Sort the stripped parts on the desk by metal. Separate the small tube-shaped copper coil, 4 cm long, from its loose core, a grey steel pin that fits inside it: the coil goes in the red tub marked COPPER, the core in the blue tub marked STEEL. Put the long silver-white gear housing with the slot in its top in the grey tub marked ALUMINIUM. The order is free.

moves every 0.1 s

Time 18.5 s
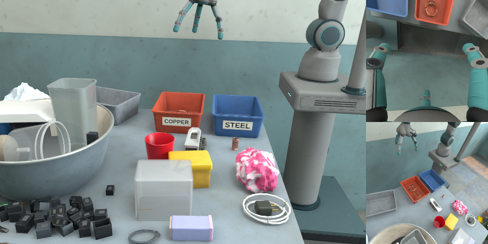C523 R516544591486599495411490545184t500394679i591553679m409553679e629454573

Rt500501500i499500500m501500500
R500502495t500512500i490494500m510494500
R500505487499499501500
R499510475498498503500t500510499i491495499m509495499
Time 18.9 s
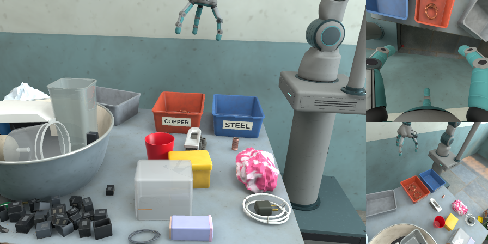C523 R516545587485599494411489544168t500406679i581547679m419547679e629454572

R498515463497498506500t500507499i491495499m509495499
R499519455495497508500t500506500i490494500m510494500
R499520451494496509500t500506500i490494500m510494500
R499520450494495510500t500506500i489494500m511494500
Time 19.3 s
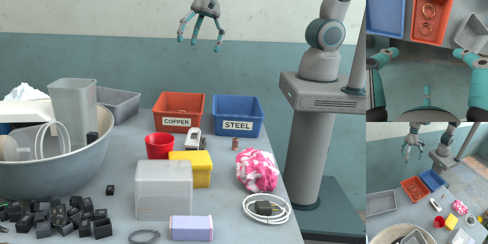C523 R515553567474596487411482541144t500415679i569540679m431540679e634454571

R499521450494495510500t500507500i490494500m510494500
R498521450493495509500t500508500i490494500m510494500
R498521450493494508500t500509500i490494500m510494500
R498521450494494506500t500509500i490494500m510494500
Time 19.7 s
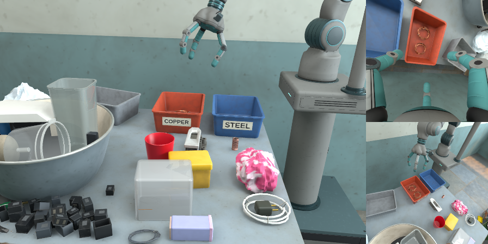C523 R514563545464590476410474535117t500425679i556533679m444533679e636454571

R498521449495493504500t500509500i490494500m510494500
R498521449496493503500t500509500i490494500m510494500
R497521449497493501500t500510500i491495500m509495500
R497520449497493498500t500512500i496498500m504498500
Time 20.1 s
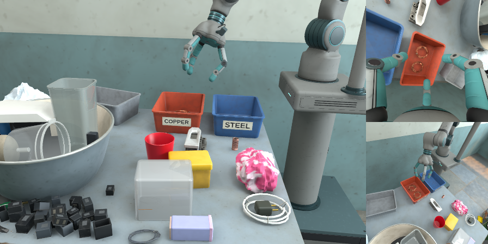C523 R513571525465589470408473529094t500436679i546526679m454526679e629456566

R497520449497494496500t500512500i497498500m503498500
R496520449498494494500t500502500i499499500m501499500
R496521449499494492500t500507499i488493497m513493497
R496521449499494491500t500505500i499500500m501500500
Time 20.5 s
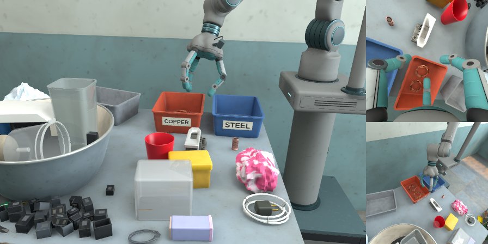C523 R512581500477591466403484520074t500448678i538522678m462522678e616460557

R496522450499495491500t500510499i491495498m509495498
R496521452499496491500t500501500i505503501m494503501
R496520456499496492500m495503501
R497517463499497494500
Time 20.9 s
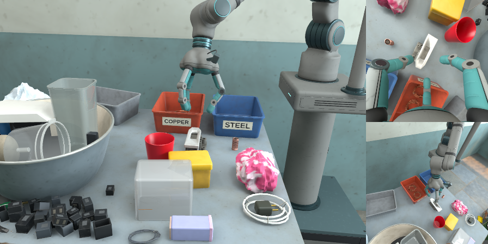C523 R511590480491593465401496514077t500451678i541524678m458524679e602469544

R498515471499498495500
R498512480
R498510488499499499500
R499505494
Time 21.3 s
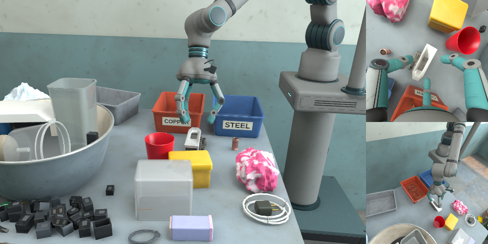C523 R511595472495593465401500513079t500450678i543525679m457525679e597475538

hold
R500500500500500500500
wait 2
R499504501
R497512501
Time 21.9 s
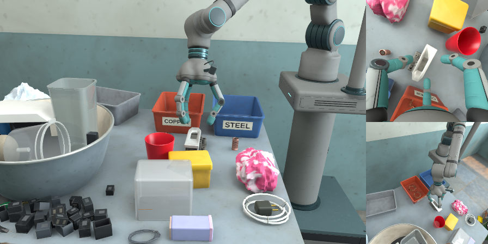C523 R511596472496593464401500512079t500450678i543525679m457525679e596476538

R496521501
R496528501
R498529501
R500526501i499500500m501499500
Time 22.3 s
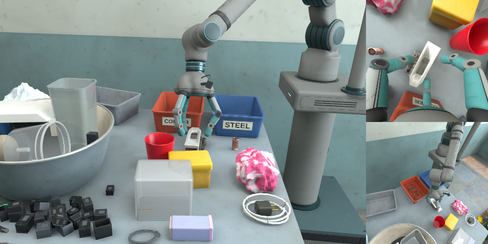C523 R509607472496593465401500512079t500450678i543525679m457525679e592481535

R500518500t500511500i490494500m510494500
R500511500
R500506500t500511500i490494500m510494500
Rt500500499i498498499m502499499
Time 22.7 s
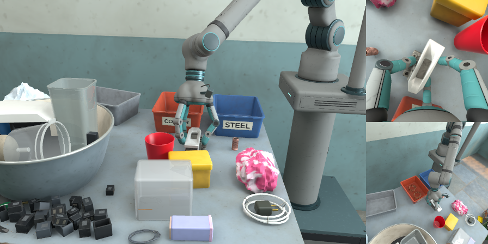C523 R509612472496593465401500512062t500458679i535521679m466520679e590484534

Rt500507497i493494496m506495497
Rt500513494i486489492m512491493
Rt500513495i486489493m513490494
Rt500516495i488488495
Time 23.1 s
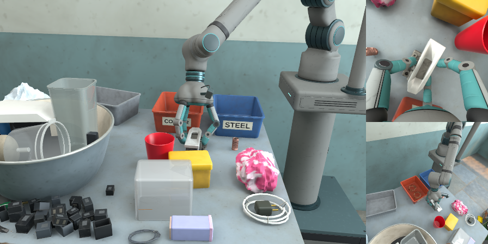C523 R509613472496593465401500512050t500460677i527520676m474517675e590484534

Ri493487496m506492497
Ri495487496m505491497
Rt500514495i495486496
hold
R500498500t500515495i496485496m504490497
R500491500
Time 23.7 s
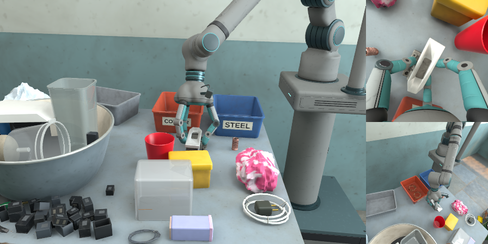C523 R509613472496593464401500512049t500459678i527519676m475516676e590484534

R499481501500501501500i496485496m503491498
R495466503499505502500i496486496m502491498
R491456508498510503500
R483457517497514504500t500517494i497486496m500491498
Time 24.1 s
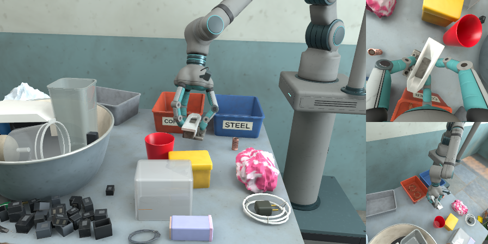C523 R506598475488592463403497523049t500458679i527517676m475515676e595477538

R477464524497516504500
R473473527497517504500
R471479527497517504500
R472486527497517504500t500518493i498486496m499491498
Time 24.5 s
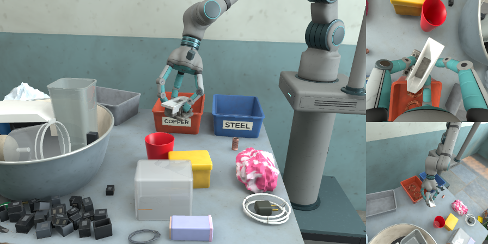C523 R494587486474589463412493547049t500458679i527517676m475515676e599471545

R472489527496517504500
R472492527496518503500
R473494526496518503500i498487497m498491499
R473496525497518503500
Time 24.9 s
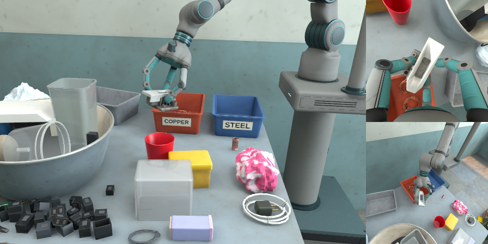C523 R482584497462586466426493567050t500458679i527516676m474514676e598471549

R474497525497518502500
R474497525496518501500
R474497524496517501500
R473497524497517500500
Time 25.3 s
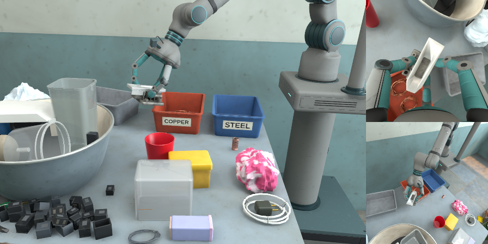C523 R470584508453584473446497584050t500457679i527516676m474514676e594472550

R473496524497518500500
R474498525497518499500
R473497525497518499500
R472498525498518498500
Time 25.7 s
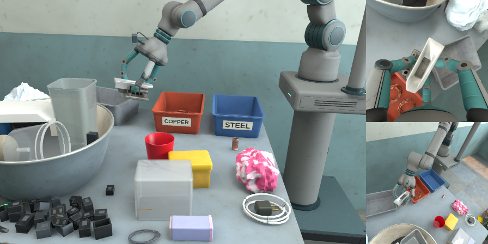C523 R457583520448584484474503596050t500457679i527516676m474514676e589476551

R471499526498518498500
R471502527499518498500
R470503527499517497500
R469507528499517497500
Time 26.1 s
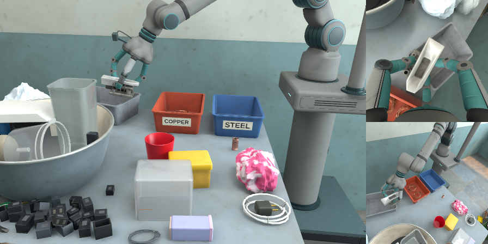C523 R443584532450586495500505600050t500457679i527516676m474514676e580484551

R469512528499517497500
R470520526500517497500
R473527523501516497500
R481534517501513497500
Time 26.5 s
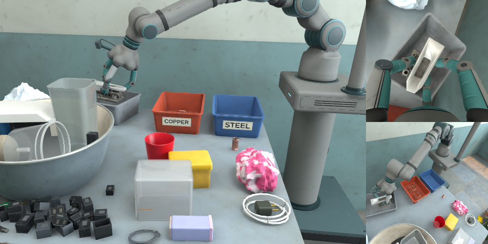C523 R431595543455589508525504597050t500457679i527516676m474514676e567500550

R489536510500510498500
R495533503500505500500
R498526500
R500517499500500501500
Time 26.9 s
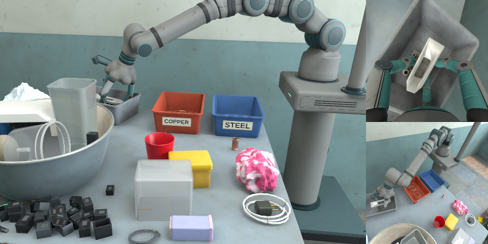C523 R429608545457590511532504595050t500457679i527516676m474514676e562512550

R500511500t500515495i499491498m500495499
R500505500t500505499i500497500m500498500
R501502500t500499500i501500500m499500500
Rt500497500i503501500m497501500
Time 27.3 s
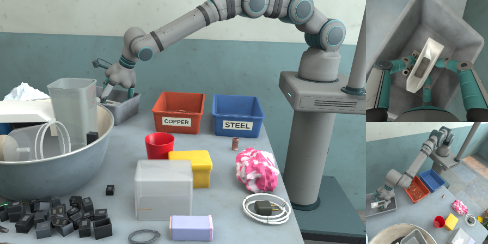C523 R429611545457589511532504595053t500455680i528518677m473515677e561513549

Rt500496499i505502500m495502500
Rt500492499i513506501m485508501
Rt500494500i512506502m483510502
Rt500500501m489507502
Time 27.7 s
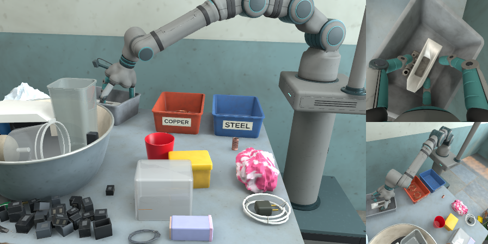C523 R429610545457589511532504595078t500448679i540523678m458524678e561513549

Rt500503500m497502501
hold
hold
R500492500
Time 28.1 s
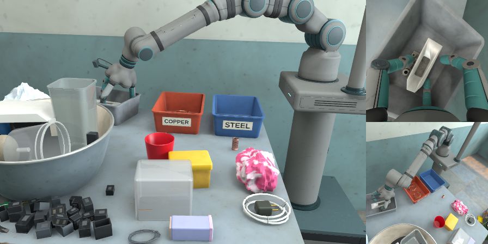C523 R429610545457589511532504595077t500451679i541524679m458524679e561513549

R501482500
R502467499
R505459496500499500500t500506500i496497500m505497500
R515462490500497501500t500512500i490494500m510494500
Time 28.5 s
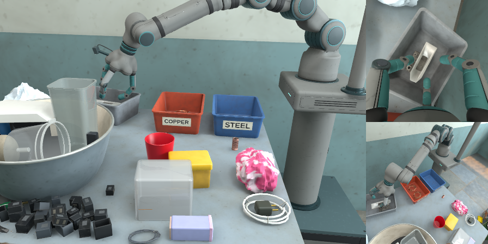C523 R431596544456589510531505595071t500455679i539523679m460523679e564506550

R526472485500496501500t500512500i490494500m510494500
R534479480501495501500t500512500i490494500m510494500
R539484477501495502500t500510500i490495500m510494500
R543491474501494502500t500505499i494497498m506497498
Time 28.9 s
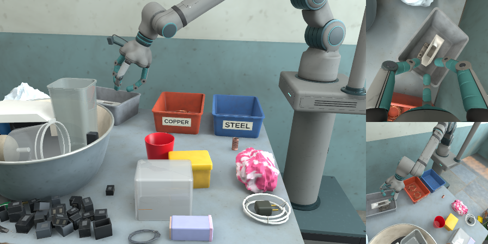C523 R446587535452587507523505597041t500470679i527516679m473515679e577488549

R544494473500493502500t500503500i496498500m504498500
R545496473500492502500t500505498i494496497m506497497
R545498473501492502500t500501500i499499501m501499501
R545500473502491501500t500504499i496497499m504498499
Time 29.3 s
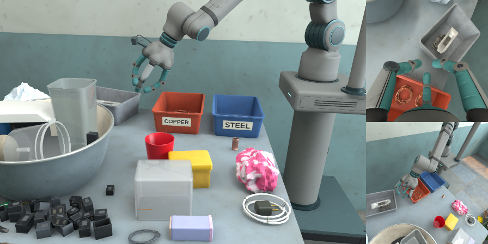C523 R466586523448585503511504599033t500473678i523513678m477513678e592476549

R545500473502491501500t500498501i503502501m497502501
R546500473501491501500t500503499i496498498m504497498
R546500472501491501500t500498501i502501501m498501501e528484502
R545500472502491500500
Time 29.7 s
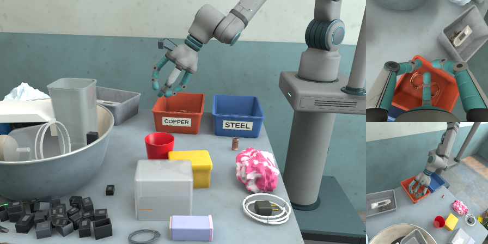C523 R486586510446584498497501600032t500474678i522513678m478513678e606469550

R544500473502491499500
R544501473502491499500
R545500472502490499500
R545500472503491499500
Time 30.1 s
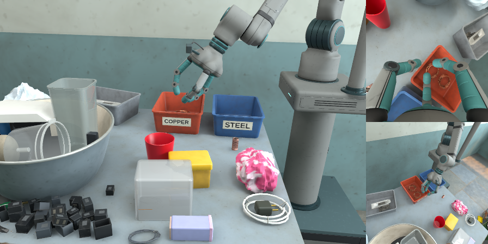C523 R504586500447584494485498599035t500473679i524513678m476514678e617465552

R545501472503491498500
R544502472502491497500
R544504472502492497500
R544507473502493497500
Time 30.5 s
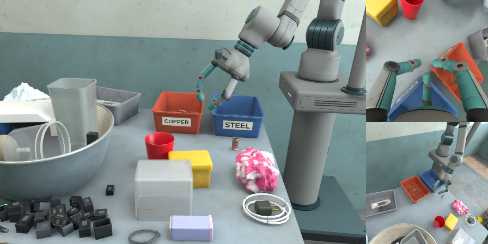C523 R526587486450586490471494595035t500473679i524513678m476514678e625463553

R543511473502493497500
R539515475502494497500
R534520479502495498500
R525523484501495498500
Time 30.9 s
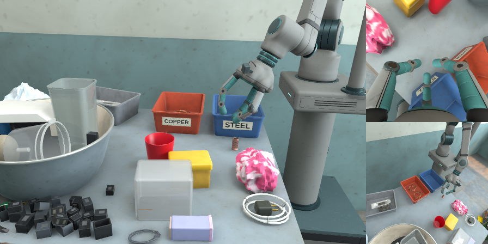C523 R543595476453588489463491592035t500473679i524513678m476514678e629464550

R515523490500496498500
R508520494
R504515498500499499500
R501508500
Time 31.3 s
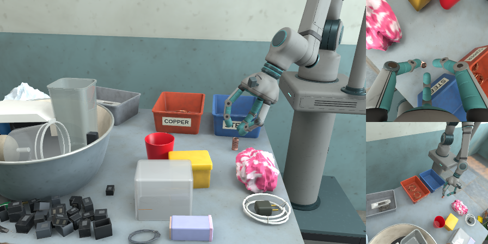C523 R546603474455588488460491591035t500473679i524513678m476514678e627468546

R500503500
hold
hold
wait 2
R499508501
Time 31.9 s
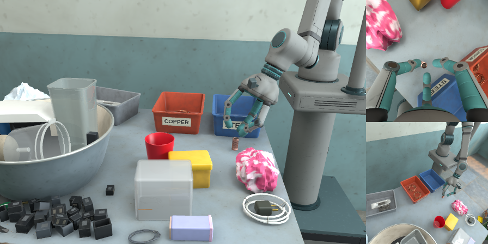C523 R546603474455588488460492591035t500473679i524513678m476514678e627468546

R499516501
R500521501
R500520500t500505500i497498500m504498500
R500516501
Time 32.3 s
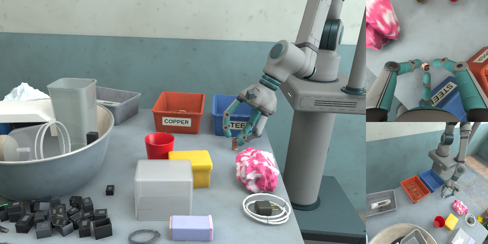C523 R546612474455588488460492591031t500475679i522513678m478513679e627476546

R500510500t500505500i496498500
R500505500t500505500i496498500m504498500e503510505
Rt500505500i496498500e503506505
Rt500505500i496498500m504498500
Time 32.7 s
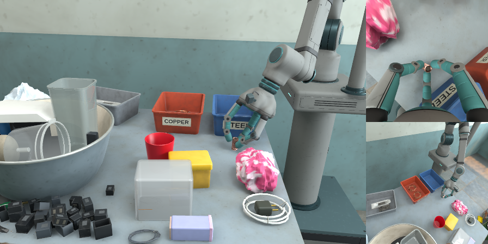C523 R546614474455588488460492591021t500481679i518511679m482511679e628480547

Rt500505500i496498500m504498500
Rt500501500i499499500m501500500
Rt500503498i495497497m504497497
Rt500506496i491495494m508495495
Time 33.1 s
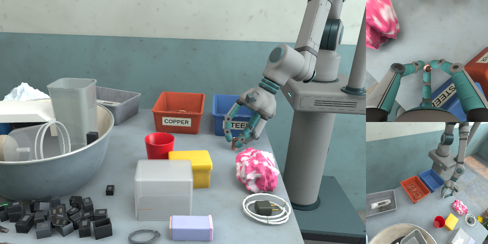C523 R546614475455588488460492591018t500483679i517510679m483510679e628480547

Ri492495495
Ri494496496m507496496
Ri495497497
hold
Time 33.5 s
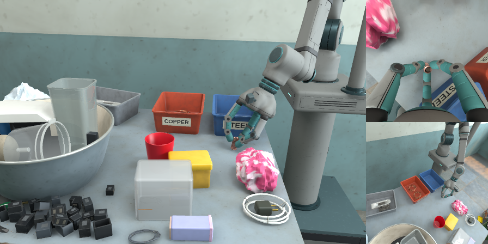C523 R546614475455588488460492591017t500483678i516509678m483510678e628480547

R500499500
R499496500501500495500
R498493500503500491500
R498489499503500490500
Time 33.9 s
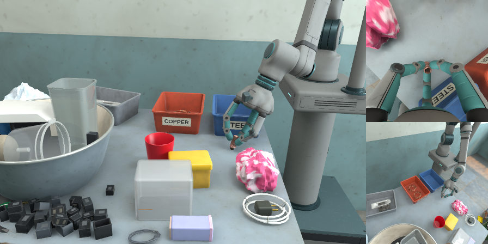C523 R545613475461591489459493591016t500484678i516509677m484510678e626477544

R499486499502500491500
R499482499501500494500
R500479500
R500475501501500501500
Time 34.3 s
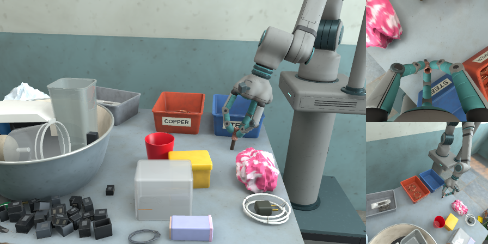C523 R546606475469595491459495591016t500484678i516509677m484510678e625472543

R498472502499500503500
R492468511497500507500
R486468522495500511500
R479475532494500512500
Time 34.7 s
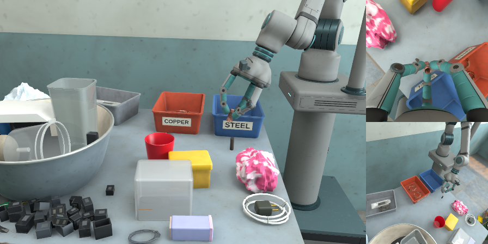C523 R541591481457589485459495591016t500484678i516509677m484510678e631468555

R473484539495499510500
R470493542497499505500
R468498542499499500500
R470501540501499496500
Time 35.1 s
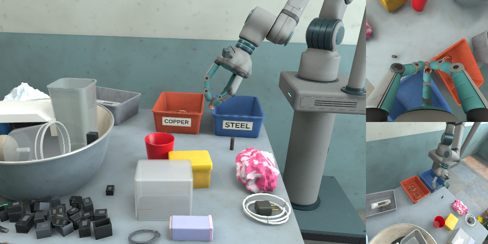C523 R527588499454587481457497590016t500484678i516509677m484510678e634466563

R472501537503499494500
R472504535504500491500
R471507536506500488500
R470510536507499486500
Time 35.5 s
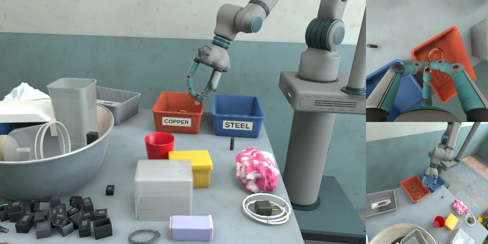C523 R516590513465592485456498590016t500484678i516509677m484510678e622463558

R470516536508499484500
R473523532508499484500
R480531524507500487500
R487534515505500491500
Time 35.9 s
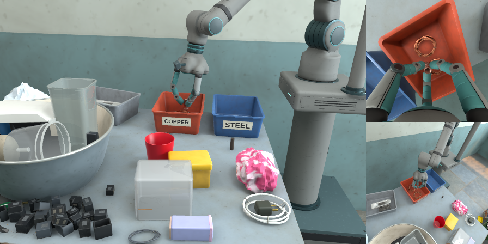C523 R505602527488599495454499589016t500484678i516509677m484510678e602471553

R494532507503500495500
R499525501
R501517499
R500510499t500503499i497499499m504497498
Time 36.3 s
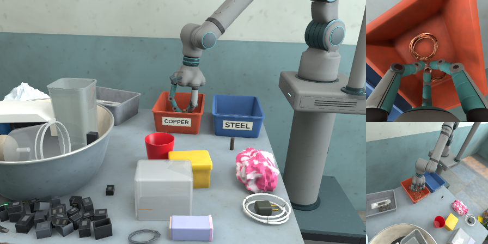C523 R505612528491600497454499589016t500484678i516509677m484510678e594477550

R500505500t500501500i499500500m501499500
R500501500t500498500i501501500m499501500
Rt500497499i503502499m497502500
Rt500493499i505503499m494504500
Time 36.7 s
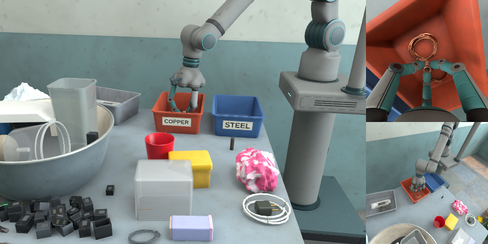C523 R504613528491600497454498589020t500481678i518511677m483510677e594477550

Rt500493500i506503500m493505501
Rt500495501i504502501m492505502
Ri501501502m493504503
Rm493504503
hold
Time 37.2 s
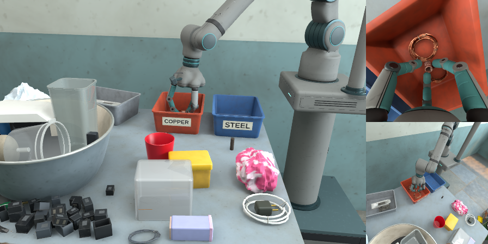C523 R504612528490599497454498589032t500475679i522513679m478513677e594477550

Rm493503503
hold
Rm494503504
R501500501m494503504
R501493501
R501483500
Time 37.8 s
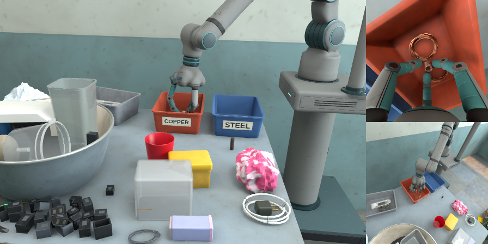C523 R504612528491600497454498589034t500475679i522513679m475514680e595477550

R501467498499500502500m501499500
R506459493498500504500m505497498
R516464481496501509500
R524474469494501513500m504498498
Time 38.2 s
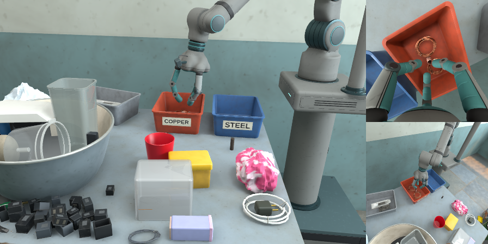C523 R507596524483598494455498589033t500474679i522513679m476514680e606468554

R529484462494501515500m502499499
R530492461494501514500
R529497463494501512500
R528499465495501510500
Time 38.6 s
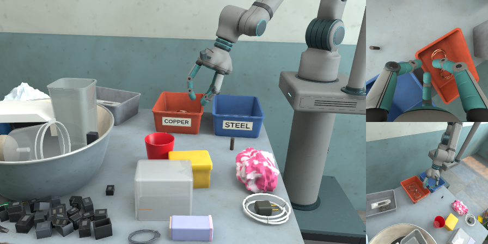C523 R519591508463592486457497590032t500474679i522513679m478513679e623463557

R529500462497501508500
R530501459498501505500
R530504458499501502500
R529507459501501499500
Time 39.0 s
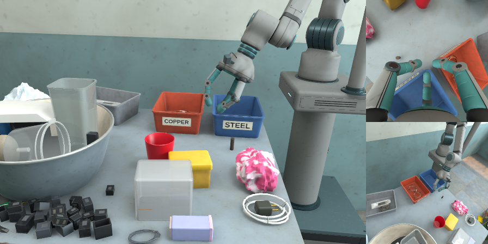C523 R532592490455588485459495591032t500474679i522513679m478513679e631466558

R526512463502501497500
R522516468503500496500
R516519477502500496500
R509520486501500497500
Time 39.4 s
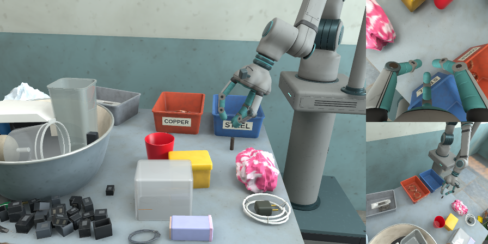C523 R542597478458590489460493591032t500474679i522513679m478513679e628469549

R504517493501500498500
R502512498
R501506499
hold
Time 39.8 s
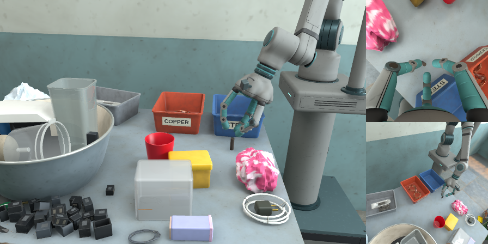C523 R544604475460591490460492592032t500474679i522513679m478513679e626472546

hold
hold
R499507500
R498515499
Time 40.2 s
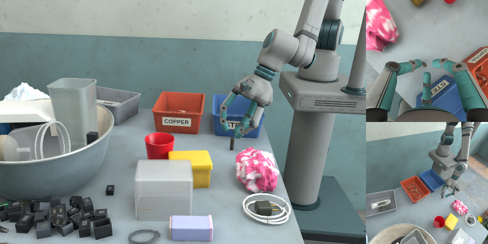C523 R543606475460591490460493591032t500474679i522513679m478513679e626472545

R499520500
R499520500t500505500i495497500m505497500
R500516500
R500510500t500505500i495497500m505497500
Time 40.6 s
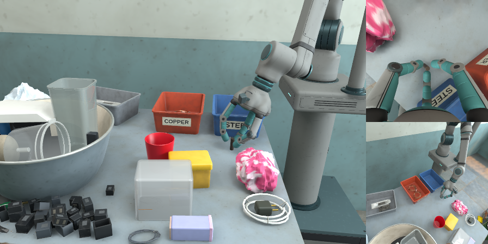C523 R543614475461591490460492591023t500479679i518511679m482511679e624476542

R500504500499500500500t500505500i495497500m505497500
R500501500t500505500i495497500m505497500
Rt500505500i495497499m505497499
Rt500505500i495497499m505497499
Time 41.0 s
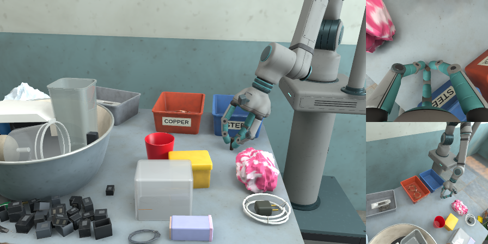C523 R543615475461591490460493591012t500484679i513508679m486508679e623477542

Rt500505500i495497500m505497500
Rt500502499i496497498m504498498
Rt500505496i492495494m508496494
Rm508495494
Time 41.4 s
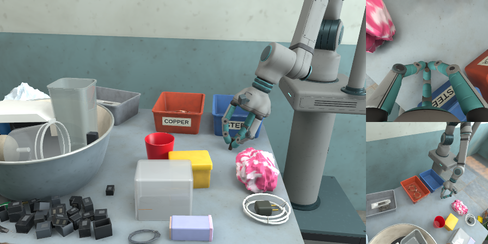C523 R543615475461591490460493591007t500486679i511506678m489507678e623477542

R500498500m506496495
R500492500m506496496
R500483500i494497497
R500470502498498502500e509483514
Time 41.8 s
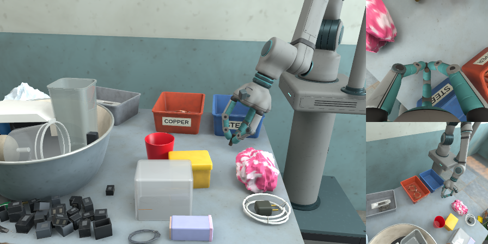C523 R543611474460591489460493591007t500486678i511506678m488507678e624475543

R501460506497497503500e515479525
R503455513496496504500
R505457522496495504500
R507469534498494502500
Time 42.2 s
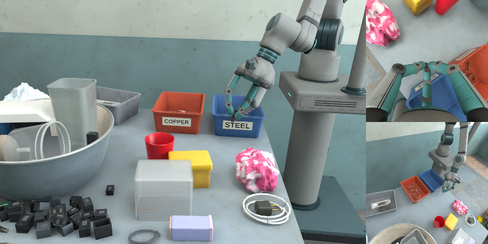C523 R545591482456588480453497588007t500486678i511506678m488507678e633466558

R508484544500493500500
R509498549502493497500
R509508549505494494500
R507519544508494491500
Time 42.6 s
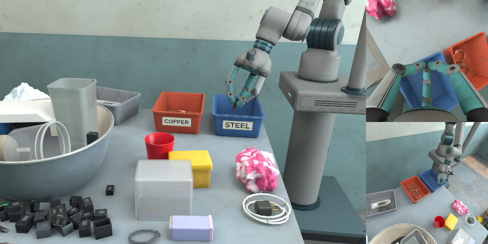C523 R548590500461590478445497584007t500486678i511507678m488507678e641461570

R506529538509495489500
R504536525508496490500t500506497m505495497
R502537513506497493500
R501532506504499496500
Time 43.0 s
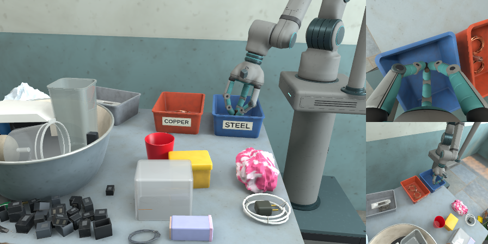C523 R550606512475596486439496579007t500486678i511507678m488506678e633461562

R500526502
R500518500
R500511500t500504498i496497498m505497498
R500505500t500501499i499499499m502499499
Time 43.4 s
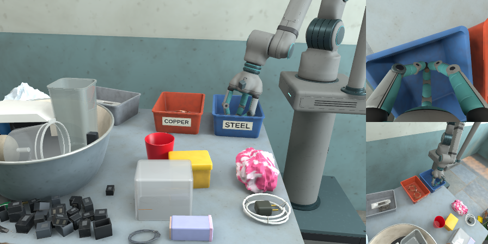C523 R550613512476596487439495579008t500485678i511507678m488507679e627464557

Rt500499500i501501500m499500500
Rt500497500i503502500m497501500
Rt500495500i504503500m495502500
Rt500493500i507504500m494504500
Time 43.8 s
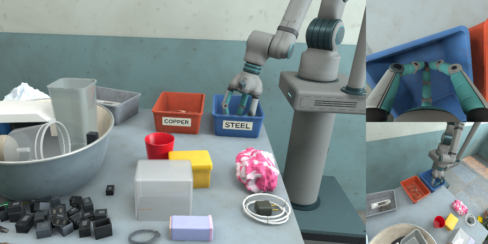C523 R550613512476596487439495579016t500481679i514509678m484508679e627464557

Rt500495500
Rt500498500
hold
hold
R500491500
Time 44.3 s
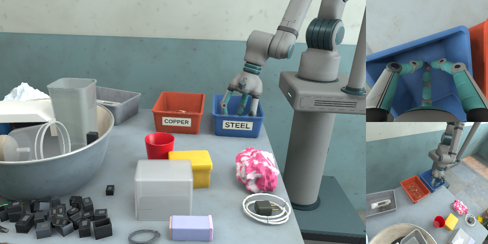C523 R550613512476596487439495579025t500477679i519512678m480511679e627464557

R500480500
R500466500
R500455500t500494500i506503500m495504500
R499448499t500482500i516509500m484510500
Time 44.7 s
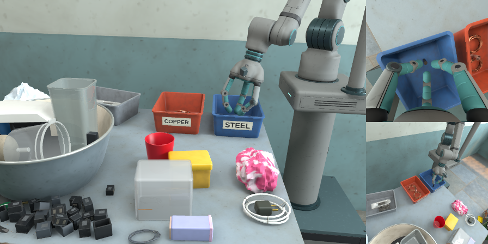C523 R550602512475596487439495579026t500477679i519512678m480511679e635460564

R499447498t500472500i525514500m475515500
R496450497t500468500i531517500m469518500
R493457496t500464500i533518500m468519500
R492469496t500464500i533519500m467519500
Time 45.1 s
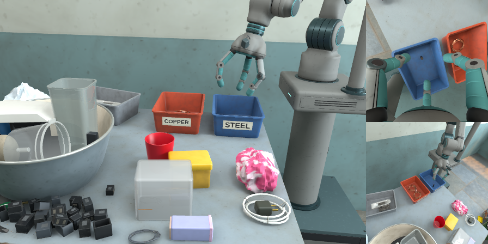C523 R549580511475596487439495579094t500443679i549528679m451528679e643457572

R494481496t500462500i532519500m467519500
R497491498i526515500m473515499
Rt500484499i516509499
Rt500495500
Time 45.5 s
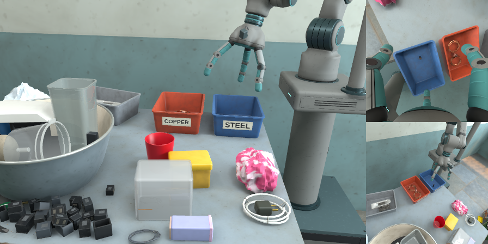C523 R547573510476596487439495579184t500397679i590552679m409552679e643456573

Rt500496500
Rt500499500
hold
hold
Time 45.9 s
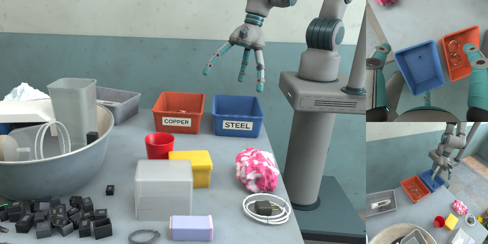C523 R547573510476596487439495579184t500394679i592553679m408553679e643456573

hold
hold
hold
hold
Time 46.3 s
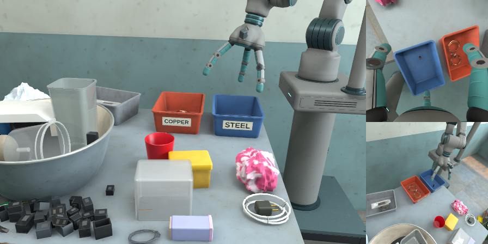C523 R547573510476596487439495579184t500395679i592553679m408553679e643456573

hold
hold
hold
hold
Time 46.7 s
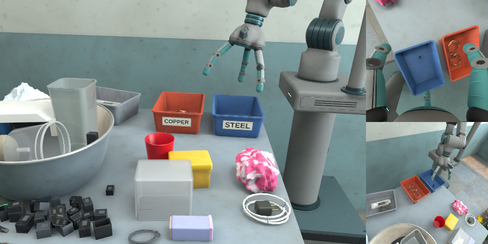C523 R547573510476596487439495579184t500395679i592553679m408553679e643456573

done
